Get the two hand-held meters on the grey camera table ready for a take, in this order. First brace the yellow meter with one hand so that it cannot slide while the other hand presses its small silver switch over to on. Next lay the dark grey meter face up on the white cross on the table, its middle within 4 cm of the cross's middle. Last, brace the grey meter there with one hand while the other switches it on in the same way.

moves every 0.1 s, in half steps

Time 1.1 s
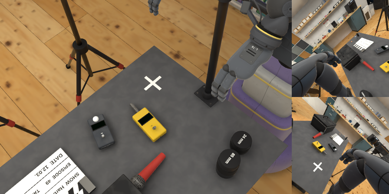C558 R500694471501600500429500430082t517489604i526592607m507592607e531630560 L540656361500600500571500571083t517511604i526408607m507408607e632623368

R503496500 L504498499
R500502493 L503490491503500500500
R495510482500498497500 L501480477508500501500
R488522469501498494500 L497472458517500503500
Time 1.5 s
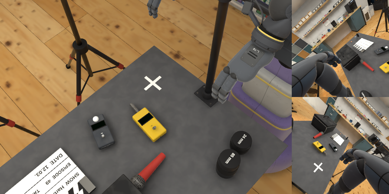C558 R499696468502600500429502429082t517489604i526592607m507592607e531632558 L540654358500600504571497571083t517511604i526408607m507408607e632622367

R482530457501498494500 L498466441522502504500
R477540443501496494500 L496470432526504506500
R473546433498496494500 L494484431530504508500
R471550427496496498500 L492506440530504511500
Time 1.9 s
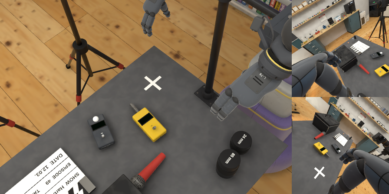C558 R493706455507600500432505427082t517489604i526592607m507592607e531642545 L537650344495597525573486567083t517511604i526408607m507408607e630617366

R472552425495496503500 L495530455526506513500
R477552426493498507500 L495556472520508518500
R480550426491498511500 L495580486512510521500
R485544433490498514500 L495580496503512522500
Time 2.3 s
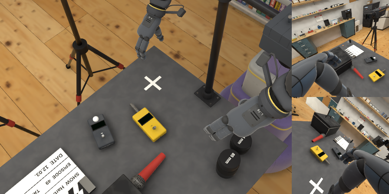C558 R488718438502600495433497426082t517489604i526592607m507592607e532651526 L535664339485591538579487560083t517511604i526408607m507408607e627619370

R487536443490498514500 L495562503495514521500
R492528457492498513500 L496538505491512518500
R497518471494498512500 L497520507492510513500
R500508483496500508500 L501506504495506506500
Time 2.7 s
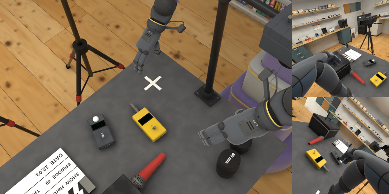C558 R486723430494599489435488425082t517489604i526592607m507592607e536655515 L533672339478591536585500553083t517511604i526408607m507408607e628625372

L502498503497502502500
R502498499
hold
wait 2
L505496504
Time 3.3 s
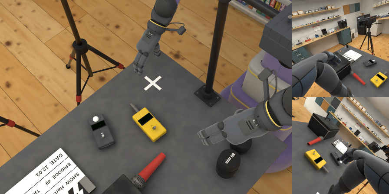C558 R485724429493599489435487426082t517489604i526592607m507592607e537656513 L533672339478591535585500553083t517511604i526408607m507408607e628625372

R502494503 L508494504
L509494506
R504494502
hold
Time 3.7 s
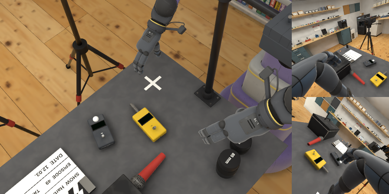C558 R486723429493599489435487426082t517489604i526592607m507592607e537656514 L534672340478591535585500553083t517511604i526408607m507408607e629626372

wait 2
L504494502
hold
R503496500
Re494504502 Le499502496
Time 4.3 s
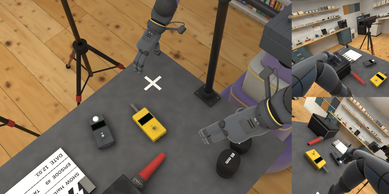C558 R485723429493599489435487426082t517489604i526592607m507592607e537656514 L534671340478591535585500553083t517511604i526408607m507408607e629626372

hold
Re495510503 Le499508496
Re496512505 Le499510496
Re495516506 Le499514496
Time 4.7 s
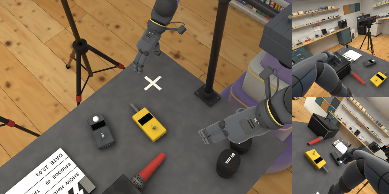C558 R486723429493599489435487425082t517489604i526592607m507592607e536658515 L534672340478591535585500553083t517511604i526408607m507408607e630629370

Re493514505 Le499512496
Re493516505 Le499514496
R501494502e493518507 Le501516494
Re493520507 Le500516493
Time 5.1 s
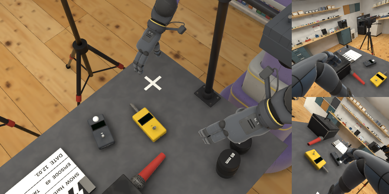C558 R485723429493599489435487426082t517489604i526592607m507592607e534662518 L534671340478591535585501553083t517511604i526408607m507408607e631632368

R503496500e492520506 Le500518493
Re490522507 Le500520493
Re490524507 L504496502e500520493
R502496499498500501500e490524507 Le500522493
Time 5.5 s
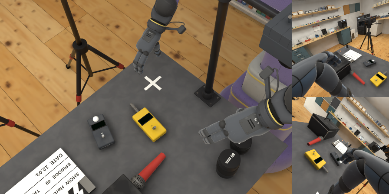C558 R486723429493599489435487425082t517489604i526592607m507592607e532667520 L534671340478591535585500553083t517511604i526408607m507408607e632637366

Re489526505 Le497522492
Re489528505 Le497524492
Re487528506 Le497524492
Re486528505 Le496524491
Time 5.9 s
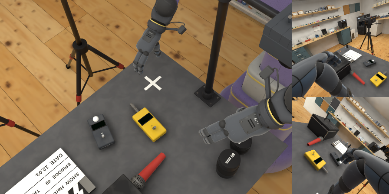C558 R486723429492599488435486426082t517489604i526592607m507592607e530673522 L534671340478591535585501553083t517511604i526408607m507408607e632643364

Re486530505 Le496524491
R503496500e487530502 L504496502e496524491
Re487530502 Le496522491
Re486530500 Le494522492
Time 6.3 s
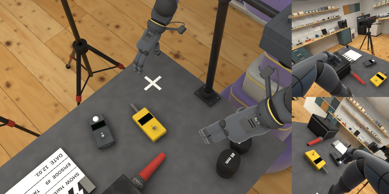C558 R486723429492599488435486425082t517489604i526592607m507592607e528679524 L534671340478591535585501553083t517511604i526408607m507408607e632648362

R500496500e486530500 Le493524493
Re484528499 Le493524493
R503496500e484528499 Le491522491
Re484530499 Le491522491
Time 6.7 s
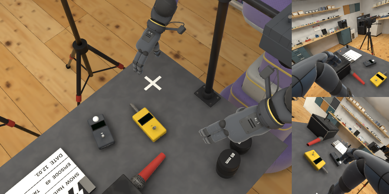C558 R485723429493599488435486425082t517489604i526592607m507592607e524685525 L534671340478591535585501553083t517511604i526408607m507408607e632654360

Re486532498 Le491524491
Re485530496 Le491522491
Re485528496 Le491522491
Re484528494 Le490522492
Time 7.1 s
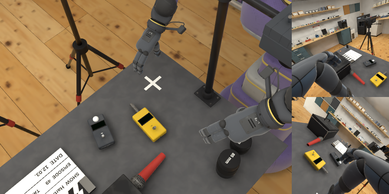C558 R486723429492599489435486425082t517489604i526592607m507592607e521692526 L534671340478591535585501553083t517511604i526408607m507408607e631659357

R502496499e485530493 Le490522492
Re485530493 Le490520492
Re484528494 Le490520492
Re483528493 L504498502e490522492
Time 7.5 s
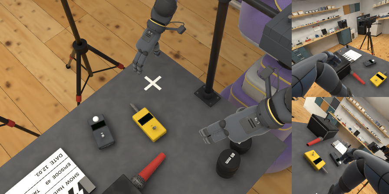C558 R485723429492599489435486425082t517489604i526592607m507592607e518698525 L534671340478591535585501553083t517511604i526408607m507408607e629664355

Re484530491 Le487522492
Re484530491 Le487520492
Re483530490 Le487520492
R501498502500502500500e482530488 Le487520492
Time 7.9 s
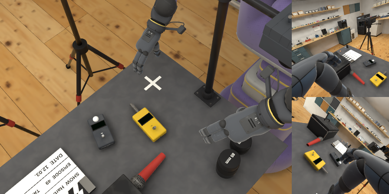C558 R485723429492599489435486425082t517489604i526592607m507592607e514705524 L534671340478591535585501553083t517511604i526408607m507408607e627669353

Re482530488 Le485520493
Re484530487 Le485520493
Re482528485 L504498502e485518493
Re482528485 Le485518493
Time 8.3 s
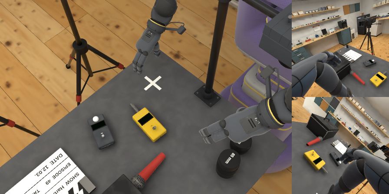C558 R486723429492599489435486426082t517489604i526592607m507592607e511711522 L534671340478591535585501553083t517511604i526408607m507408607e625673351

R502498499e481528484 Le485518493
Re481528484 L503498500e485516493
Re481528484 Le485516493
Re483528483 Le485516496
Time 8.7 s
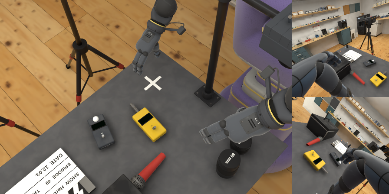C558 R486723429492599489435486426082t517489604i526592607m507592607e507717520 L534671340478591535585501553083t517511604i526408607m507408607e622677349

Re484526484 Le485514496
Re485522486 Le488512496
Re488518486 Le489510498
Re488518486 L503500500e489510498
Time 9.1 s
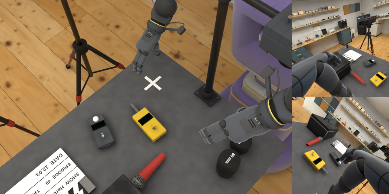C558 R486723429492599489435486425082t517489604i526592607m507592607e504721517 L534671340478591535585501553083t517511604i526408607m507408607e620680348

Re488516486 Le491510497
Re489516488 Le492508499
Re492514489 Le490506500
R503498500e493512490 Le491506501
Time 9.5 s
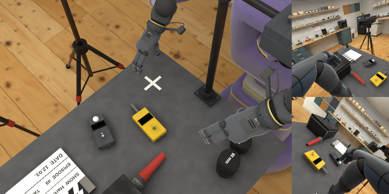C558 R485723429492599489435486425082t517489604i526592607m507592607e501724515 L534671340478591535585501553083t517511604i526408607m507408607e619682347

Re493510490 Le493506500
hold
Re495508493 Le494504502
R503500500
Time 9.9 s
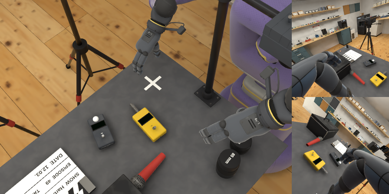C558 R486723429492599489435486425082t517489604i526592607m507592607e500726514 L534671340477591535585501553083t517511604i526408607m507408607e618683347

hold
hold
R503496500
hold
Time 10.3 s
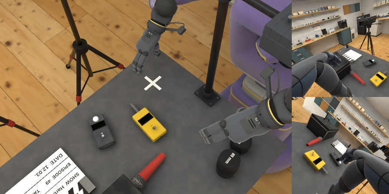C558 R486723429492599489435486425082t517489604i526592607m507592607e500726514 L534671340478591535585501553083t517511604i526408607m507408607e618683347

hold
hold
R499502496 L500512510501498502500
R500508490497500500500 L495528518
R500512483497498500500 L488544525503498505500
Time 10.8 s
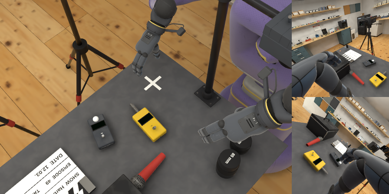C558 R485724428492599488435486426082t517489604i526592607m507592607e500727513 L533674342477591535584501554083t517511604i526408607m507408607e618686346

R498514480498498501500 L484556533503496508500
R497518475497498502500 L480570541504494509500
R498522472 L477580548506496508500
R498526465500502500500 L478584552507498510500
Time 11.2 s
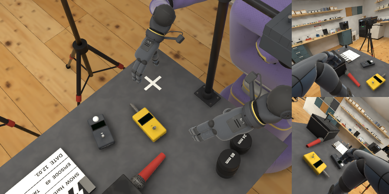C558 R484728423492599486436484425082t517489604i526592607m507592607e501729511 L528689350470588537582504557083t517511604i526408607m507408607e618701345

R497528461 L476586553505500511500
R496530456500504497500 L475586552504502509500
R495532455500506497500 L473586553503504508500
R494532453503508498500 L475586552503506508500e500560517
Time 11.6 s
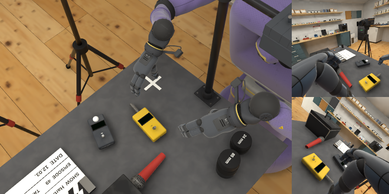C558 R483735413494599487433486427082t517489604i526592607m507592607e502733502 L522708361465585540583508556083t517511604i526408607m507408607e619717348

R495530455505508497500 L475586552502510506500
R496528456507508495500 L475584552499514506500
R497526461507508495500 L473582553498516504500
R498524465507508495500 L475582552500520503500
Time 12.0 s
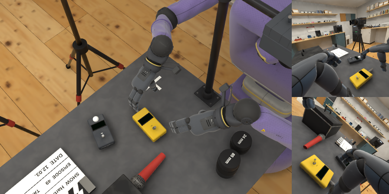C558 R482742403496600492428492431082t517489604i526592607m507592607e504735491 L516727373465583543587511548083t517511604i526408607m507408607e618728353

R498520470507508495500 L475580549498522501500
R500516476505508497500 L478570542497522500500
R501514480505508497500 L484556536496520498500
R501510484503506498500 L488542528496516498500
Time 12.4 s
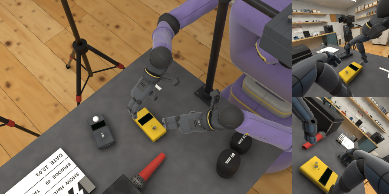C558 R481747398500600497424498435082t517489604i526592607m507592607e505735484 L511743382473584546594512533083t517511604i526408607m507408607e615734359

R499504488503504498500 L493528517499512498500
R501500494 L497512509
L501502502500502500500
L503496500
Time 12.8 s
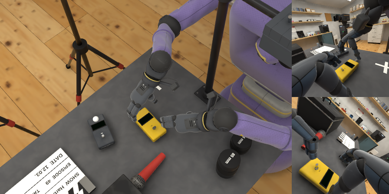C558 R481748396501600499423500436082t517489604i526592607m507592607e506734482 L509748384477585547596511527083t517511604i526408607m507408607e614734361

hold
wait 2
R503498500 L502498499
hold
L500498500
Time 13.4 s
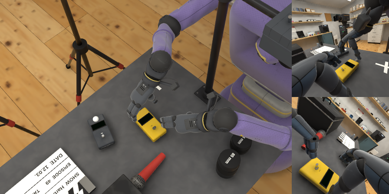C558 R481748396501600499423500436082t517489604i526592607m507592607e506734482 L509747384477585547596511527083t517511604i526408607m507408607e614734361

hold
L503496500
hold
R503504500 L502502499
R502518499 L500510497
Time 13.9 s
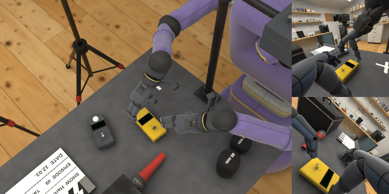C558 R481748396501600498423500436082t517489604i526592607m507592607e506735482 L509748384477585547596511527083t517511604i526408607m507408607e614734361

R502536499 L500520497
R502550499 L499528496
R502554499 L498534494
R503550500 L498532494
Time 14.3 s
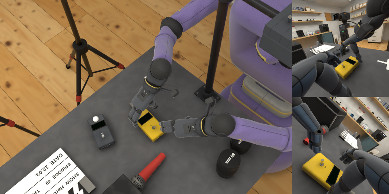C558 R481759395501600499423500436082t517489604i526592607m507592607e508739483 L508754382477585547596511527083t517511604i526408607m507408607e614736362

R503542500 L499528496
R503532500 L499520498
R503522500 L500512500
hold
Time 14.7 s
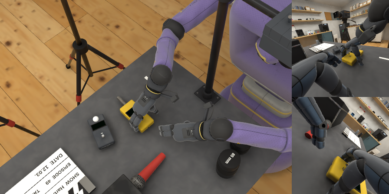C558 R481766395501600498423500436082t517489604i526592606m507592606e510742485 L508759382477585547596511527083t517511604i526408607m507408607e614738364

L503498500
hold
hold
R492496506500498500500 L494496509504498502500
R479494512m500499500 L484496519509494503500
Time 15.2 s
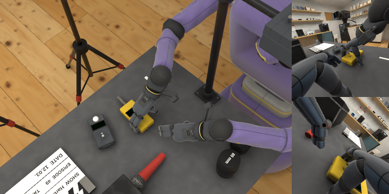C558 R480767396501600499423500436082t517489604i526593606m507593606e510742485 L507759382476584548595511528083t517511604i526408607m507408607e614738364

R468492520498496501500 L475498530515488507500
R464492525e485486520 L467498537518484509500e481508528
R468496527500496500500 L464500540520484508500
R472498527500496500500 L466498536520486508500e477502530
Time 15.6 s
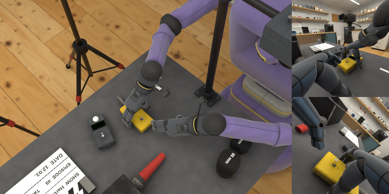C558 R473766400501600498425499434082t517489604i526592606m507592606e507740490 L500759390467576556591512539083t517511604i526408607m507408607e610740370

R480500524500496500500 L475498530515488507500e483500521
R487500519500496500500 L483498521509492506500e486496512
R494500512 L492498510505496504500
hold
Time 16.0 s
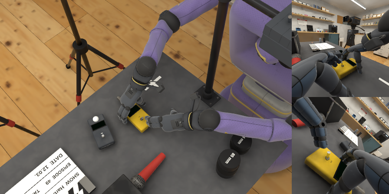C558 R469767404501600498427499432082t517489604i526592606m507592606e506739493 L495760394460570559588512545083t517511604i526408607m507408607e608740373

hold
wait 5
Rt500504501i500495500m500495500
hold
Ri500495500m500495500
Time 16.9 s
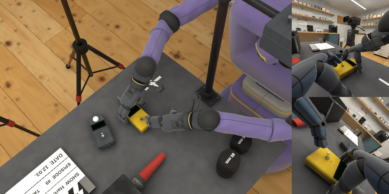C558 R469767404501600498427499432081t517492605i526589606m507589606e506739493 L495760394460570559588512545083t517511604i526408607m507408607e608740373

Rt500507501i500495500m500495500
Ri500495500m500495500
Rt500506500i500495500m500495500
Rt500504500i500495500m500495500
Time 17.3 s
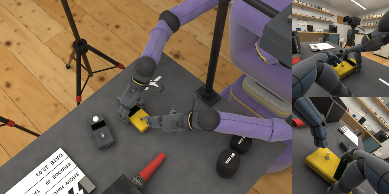C558 R469767404501600498427499432070t517498606i526584606m507584606e506739493 L495760394460570559588512545083t517511604i526408607m507408607e608740373

Rt500503500i500495500m500495500
Rt500504500i500495500m500495500
Rt500504500i500500501m500500501
Rt499500500i500499500m500499500
Rt500512501i500491500m500495500
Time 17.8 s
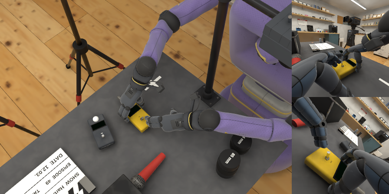C558 R469767404501600498427499432063t517501606i526580607m507580607e506739493 L495760394460570559588512545083t517511604i526408607m507408607e608740373

Rt501524499i500481498m500489499
Rt502534496i500475496m500486499
L499496506
Rt502533495i500476496m500487499 L492498513e486488508
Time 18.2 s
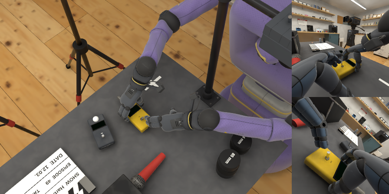C558 R469767404501600498427499432059t517504606i526578607m507578607e506739493 L494760395460570559588512545083t517511604i526408607m507408607e607740373

L488498518e483484507
L490498517e483484507
L490498514e485484506
L492496513e485484506
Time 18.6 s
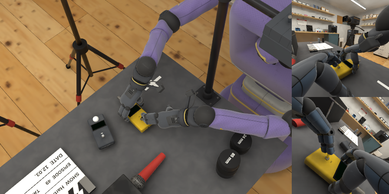C558 R469767404501600498427499432059t517504606i526578607m507578607e506739493 L491760398460570559588512546083t517511604i526408607m507408607e604737375

L492496513e486486505
L492496513e486486508
L497496509e489488505
L501496504
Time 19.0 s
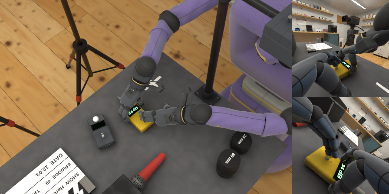C558 R469767404501600498427499432059t517504606i526578607m507578607e506739493 L489760400460570559588512546083t517511604i526408606m507408606e602734375

L506496498
R503498498 L514496492
L522498482e513496474
L526498477e518492466
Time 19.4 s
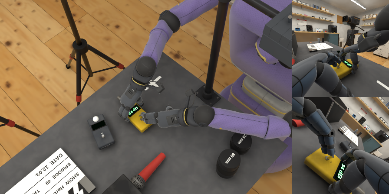C558 R469767404501600498427499432059t517504606i526578607m507578607e506739493 L492760398460570559588512546083t517511604i526408606m507408606e604734373

L524496476
L522496482
R503496500 L515498490
hold
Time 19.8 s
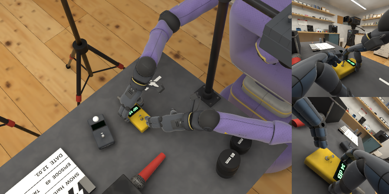C558 R469767404501600498427499432059t517504606i526578607m507578607e506739493 L495760394460570559588512546083t517511604i526408606m507408606e607734368

L504496499
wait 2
Rt501517500i500488499m500493500 L505492504
Rt501500500i500499500m500499500 L507486507
Rt500498500i500502500m500502500 L510480508
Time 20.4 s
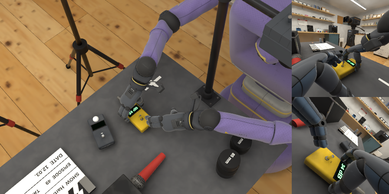C558 R469767404501600498427499432059t516503606i526578607m507578607e506739493 L495759394460570559588512545083t517511604i526408606m507408606e608734367

R503494500t500496500i500504500m500504500 L510476508
R503482500t500492500i500511500m500511500 L511472509
R503466500t500487498i500513500m500513500 L512472511
R500454500t500490498i500510500m500510500 L510474510
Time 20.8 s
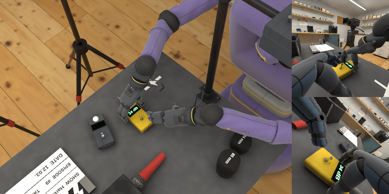C558 R469764404501600498427499432078t516494606i526588607m507588607e505738493 L497754396460570559588512546083t517511604i526408606m507408606e609734366

R496450498500502500500i500504500m500504500 L509478509
R484460494499506498500 L507482507
R468470486499510496500 L508486504
R451476478499516496500 L505490504
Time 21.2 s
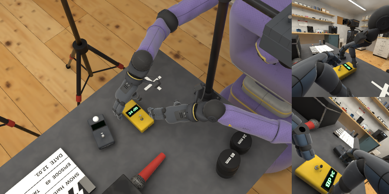C558 R465756403503600498424500435082t516489604i526592607m507592607e504734489 L498750398460570559588512546083t517511604i526408606m507408606e609734365

R435478472496522498500 L504494502
R426478467496524501500
R423476466496524501500
R429478469497520502500
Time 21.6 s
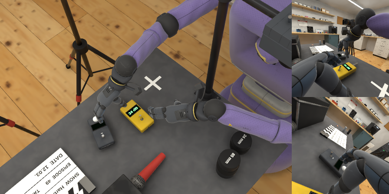C558 R449751395504600494414500448082t516489604i526592607m507592607e503726475 L498750398460570559588512545083t517511604i526408606m507408606e609734365

R439482472497516502500
R455486480498512501500
R469488487498508501500
R485492493
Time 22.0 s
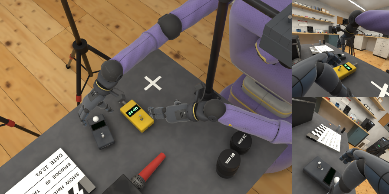C558 R438749390504600493410500456082t516489604i526592607m507592607e506714463 L498750398460570559588512545083t517511604i526408606m507408606e609734365

hold
hold
hold
hold
R505496504
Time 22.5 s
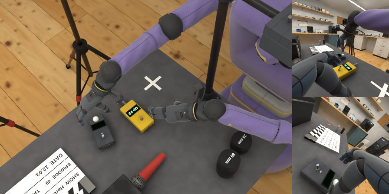C558 R437749390503600492410499457082t516489604i526592607m507592607e506713461 L498750398460570559588512545083t517511604i526408606m507408606e609734365

R506496505
hold
hold
R505496504
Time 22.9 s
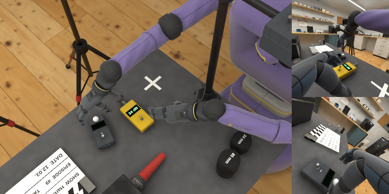C558 R437749390503600492410499457082t516489604i526592607m507592607e506714462 L498750398460570559588512545083t517511604i526408606m507408606e609734365

hold
hold
R506508501
R507522500
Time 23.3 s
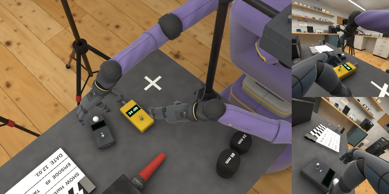C558 R438750390503600492410499457082t516489604i526592607m507592607e506714462 L498750398460570559588512545083t517511604i526408606m507408606e609734365

R506538498
R506548498
R507550500
R507544503
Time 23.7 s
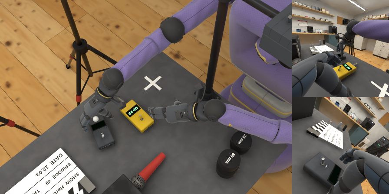C558 R438760389503600492410499457082t516489604i526592607m507592607e508717460 L498750398460570559588512545083t517511604i526408606m507408606e609734365

R507534503
R508526504
R506512505
hold
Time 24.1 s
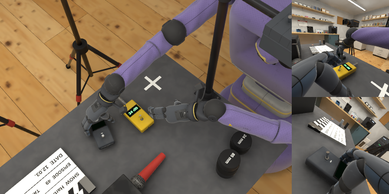C558 R438767389503600492410499457082t516489604i526592607m507592607e509718459 L498750398460570559588512545083t517511604i526408606m507408606e609734365

hold
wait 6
Rt500505502i500495500m500495500
hold
hold
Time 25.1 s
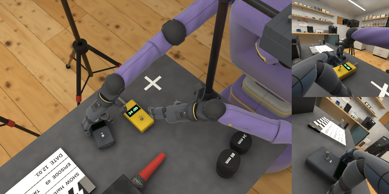C558 R438766389503600492410499457082t516491605i526589607m507589607e509718459 L498750398460570559588512545083t517511604i526408606m507408606e609734365

Rt500505501i500496500m500496500
Rt500505500i500496500m500496500
Ri500496500m500496500
Rt500504500i500496500m500496500
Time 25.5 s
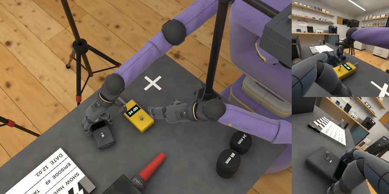C558 R438766389503600492410499457070t517498606i526584607m507584607e509718459 L498750398460570559588512545083t517511604i526408606m507408606e609734365

Rt500504500i500496500m500496500
Rt500505500i500496500m500496500
Ri500501500m500501500
Rt500504500
Rt500504500
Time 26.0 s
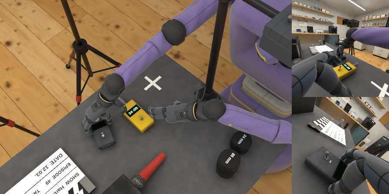C558 R438766389503600492410499457064t517503606i526583607m507583607e509718459 L498750398460570559588512545083t517511604i526408606m507408606e609734365

Rt501510500i500492500m500495500
Rt501522499i500482499m500490500
Rt502533495i500474497m500486499
Ri500476497
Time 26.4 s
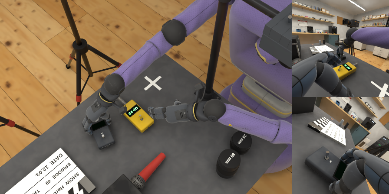C558 R438766389503600492410499457059t516506606i526581607m507581607e509718459 L498750398460570559588512545083t517511604i526408606m507408606e609734365

R507486503t502533493i500475496m500486499
R505470504
R505458504
R505456504t503533494
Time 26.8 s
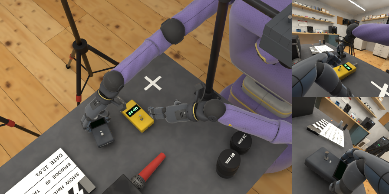C558 R438761390503600492410499457058t516506606i526580607m507580607e508718460 L498750398460570559588512545083t517511604i526408606m507408606e609734365

R507464503
hold
hold
hold
hold
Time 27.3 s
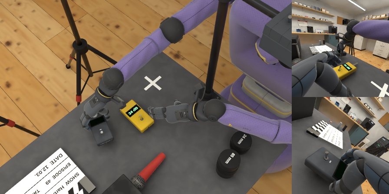C558 R438758390503600492410499457058t516506606i526580607m507580607e507717461 L498750398460570559588512545083t517511604i526408606m507408606e609734365

R510490515498496497500 L504496502503500500500
R515488529494494492500 L503496505507502503500
R520490547492492486500e480528558 L505498507509504503500
R528488558492490481500e479530571 L505498507514506502500
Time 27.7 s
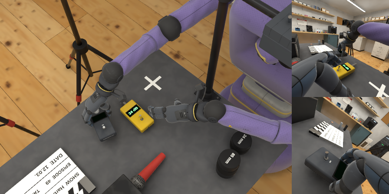C558 R440757395509599490412503453058t516506606i526580607m507580607e504722470 L498750399460567563589511545083t517511604i526408606m507408606e610734365

R537486574492488481500 L505496507517506503500
R545486586491486480500 L506496508518508502500
R551488591491488484500 L508494514520508501500
R556492588494490487500 L508494519522508500500
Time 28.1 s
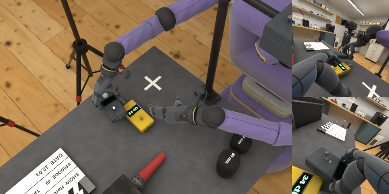C558 R449755412522596485417511445058t516506606i526580607m507580607e502731491 L499750401463557573591506541083t517511604i526408606m507408606e610736366

R563496583495492493500 L507494524524510496500
R566498581498494501500 L507492527523510491500
R572504579502496506500 L510490535522508490500
R576506571504500509500e523504599 L513490540521506488500e490498510
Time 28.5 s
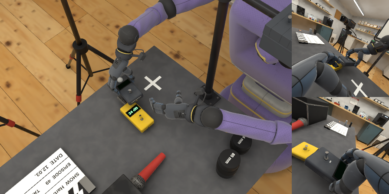C558 R463756430523596485420510441058t516506606i526580607m507580607e505737514 L500748407471545584594495535083t517511604i526408606m507408606e609737368

R579510562506502515500 L513488547520506486500e489494508
R578510556508504519500 L513486550519504485500e485488506
R570512544508504519500 L513486550516504484500e487484502
R556510532506504515500 L510486546514502485500e486478498
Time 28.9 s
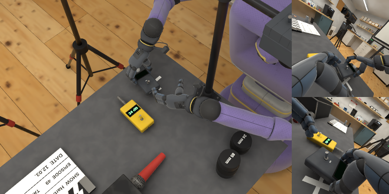C558 R478760442509599490417502444058t516506606i526580607m507580607e511735532 L502746418479535591593480530083t517511604i526408606m507408606e607735369

R538516520505502511500 L510488542511502488500e486478498
R522520511 L511490536508502490500e488484501
R511522505501500502500 L509492528507500493500e492490503
R507520503 L508492521504500495500e494490502
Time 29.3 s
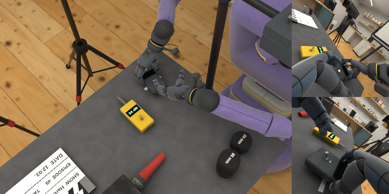C558 R483765445504600492417499445058t516506606i526580607m507580607e513736536 L504744426482530594591470527083t517511604i526408606m507408606e605731368

L505494511502500496500e496494501
R503500500
hold
hold
hold
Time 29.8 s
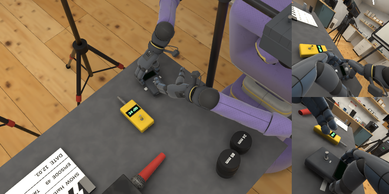C558 R484767445504600492417499445058t516506606i526580607m507580607e514737536 L504744427483530594591468527083t517511604i526408606m507408606e604730368

hold
R502496499
R499496496
hold
hold
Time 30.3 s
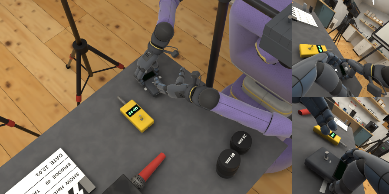C558 R483767444504600492417499445058t516506606i526580607m507580607e513737535 L504744427483530594591468527083t517511604i526408606m507408606e604730368

hold
R503498500t501522498i500484499m500492500 L506504501
Rt500505500i500496500m500498500 L508514501
Rt500499500i500502500m500502500 L508524501
Rt500497500i500504500m500504500 L509528503
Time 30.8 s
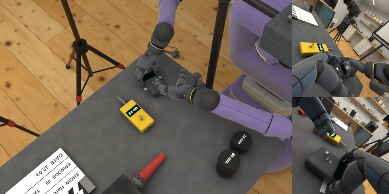C558 R483767444504600492417499445061t516504606i526581607m507581607e514737535 L505747427483530594591468527083t517511604i526408606m507408606e605732368

Rt500492499i500507500m500507500 L509530503
Rt501485498i500511500m500511500 L510528500
R501496502501500502500t501489499i500507500m500507500 L508522501
Rt501494500i500501500m500501500 L507514503
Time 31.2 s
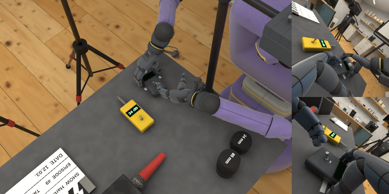C558 R483767445504600492417499445082t517492605i526591607m507591607e514737535 L506754427482530594591468527083t517511604i526408606m507408606e607736370

Rt500500501i500497500m500497500 L504506502
L503500500
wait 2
Rt500507501i500496500m500496500
hold
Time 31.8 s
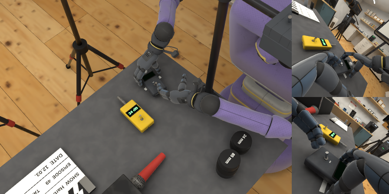C558 R483767445503600493417499445079t517493605i526588607m507588607e513737535 L506755428483530594591468527083t517511604i526408606m507408606e607736370

Ri500496500m500496500
Rt500504500i500496500m500496500
Ri500496500m500496500
Rt500503500i500496500m500496500
Rt500503500i500496500m500496500
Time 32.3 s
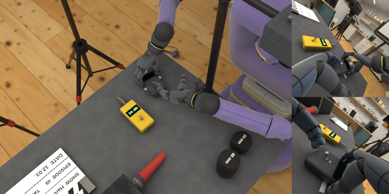C558 R483767445503600493417499445065t517501606i526582607m507582607e513737535 L506755428483530594591468527083t517511604i526408606m507408606e607736370

Rt500503500i500501500m500501500
Rt500503500
Rt500504500i500496500m500498500
Rt500517500i500486499m500492500
Rt501529497i500477497m500487499
Rt502532495i500476496m500487499
Rt502533494i500476496m500487499 L497496509e490492507
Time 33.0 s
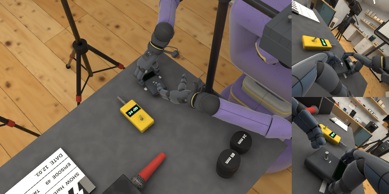C558 R483767445503600493417499445059t517505606i526579606m507579606e513737535 L506755428483530594591468527083t517511604i526408606m507408606e607736370

Ri500476496m500487499 L490496517e482486513
L488496521e480486514
L491498518e483488514
L493496515e486488512
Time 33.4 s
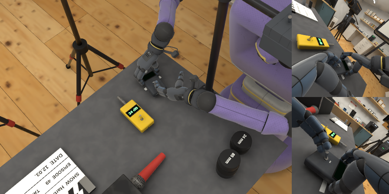C558 R483767445504600493417499445059t517505606i526579606m507579606e514737535 L503755431483530594591468527083t517511604i526408606m507408606e603733372

L495496513e487490509
L495498513e487490509
L495498513e488490511
L499496508
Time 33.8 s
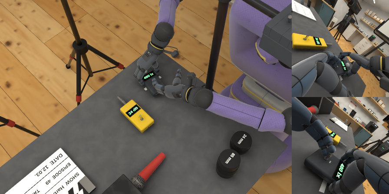C558 R483767445503600493417499445059t517505606i526579606m507579606e514737535 L501755434483530594591468527083t517511604i526408606m507408606e601731374

hold
L510496493
L516496484e507496483
L519496475e514496475
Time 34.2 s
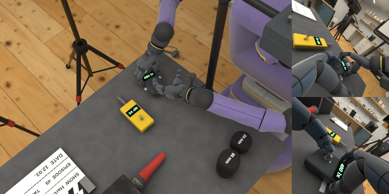C558 R483767445503600493417499445058t517505606i526579606m507579606e514737535 L502755433482530594591468527083t517511604i526408606m507408606e602730372

L522496472e517502476
L520498476e516506481
L516496484e512504489
R503496500 L511496492e507504495
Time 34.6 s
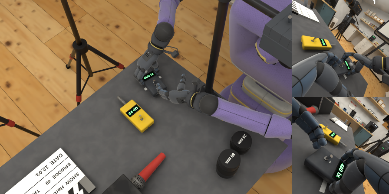C558 R483767445503600493417499445058t517505606i526579606m507579606e514737535 L506755428482530594591468527083t517511604i526408606m507408606e605730367

Le503502500
hold
hold
Rt502525498i500481498m500490500 L500488500
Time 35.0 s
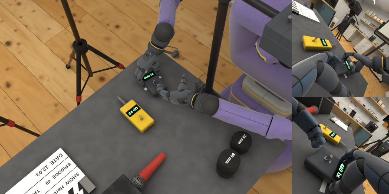C558 R483767445503600493417499445058t517505606i526579606m507579606e514737535 L506755427482530594591468527083t517511604i526408606m507408606e606730367

Rt501508500i500494500m500497500 L499476498
Rt500499500i500501500m500501500 L499466496
R503494500t500497500i500503500m500503500 L498462494
R503482500t500496500i500505500m500505500 L500460493
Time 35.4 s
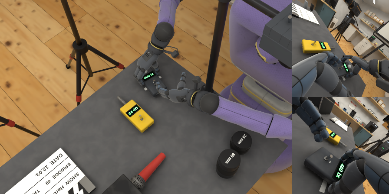C558 R483767445503600493417499445063t517502606i526581607m507581607e514737535 L505750426482530594591468527083t517511604i526408606m507408606e605727366

R501466502t500484497i500513500m500513500 L505464494499502498500
R502450503t500486498i500511500m500511500 L515470487499502496500
R506438505t500490499i500507500m500507500 L523474481499502496500
R515428511 L532478475500502497500
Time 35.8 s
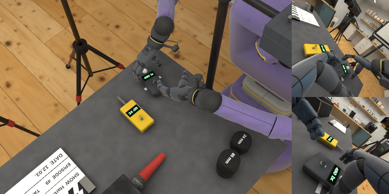C558 R483757445503600493417499445082t517488604i526592607m507592607e511734535 L507743423484531594590466526083t517511604i526408606m507408606e606723362

R524424517t500501500 L535478473e526490467
R525428519500502500500 L535480473500500503500
R523438518 L531482478501498504500
R520452515 L526486484501498504500
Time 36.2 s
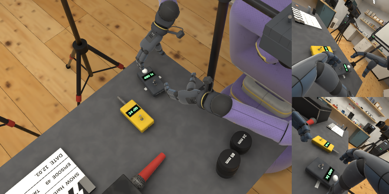C558 R488743449503600493416499445082t517489604i526592607m507592607e509728536 L514740418484530594591467527083t517511604i526408606m507408606e612721355

R515468511 L519488489
R509482506
R504492502 L504496499501500502500
hold
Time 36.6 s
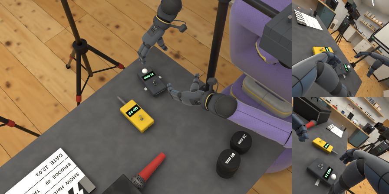C558 R490739451503600493416499445082t516489604i526592607m507592607e508726537 L516738416483530594591468527083t517511604i526408606m507408606e614721353

hold
hold
hold
hold
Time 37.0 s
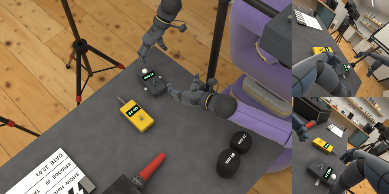C558 R490739451503600493416499445082t516489604i526592607m507592607e508726537 L516738416483530594591468527083t517511604i526408606m507408606e615721353

hold
hold
hold
hold
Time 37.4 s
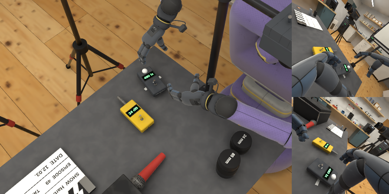C558 R490739451503600493416499445082t516489604i526592607m507592607e508726537 L516739416483530594591468527083t517511604i526408606m507408606e615721353

done
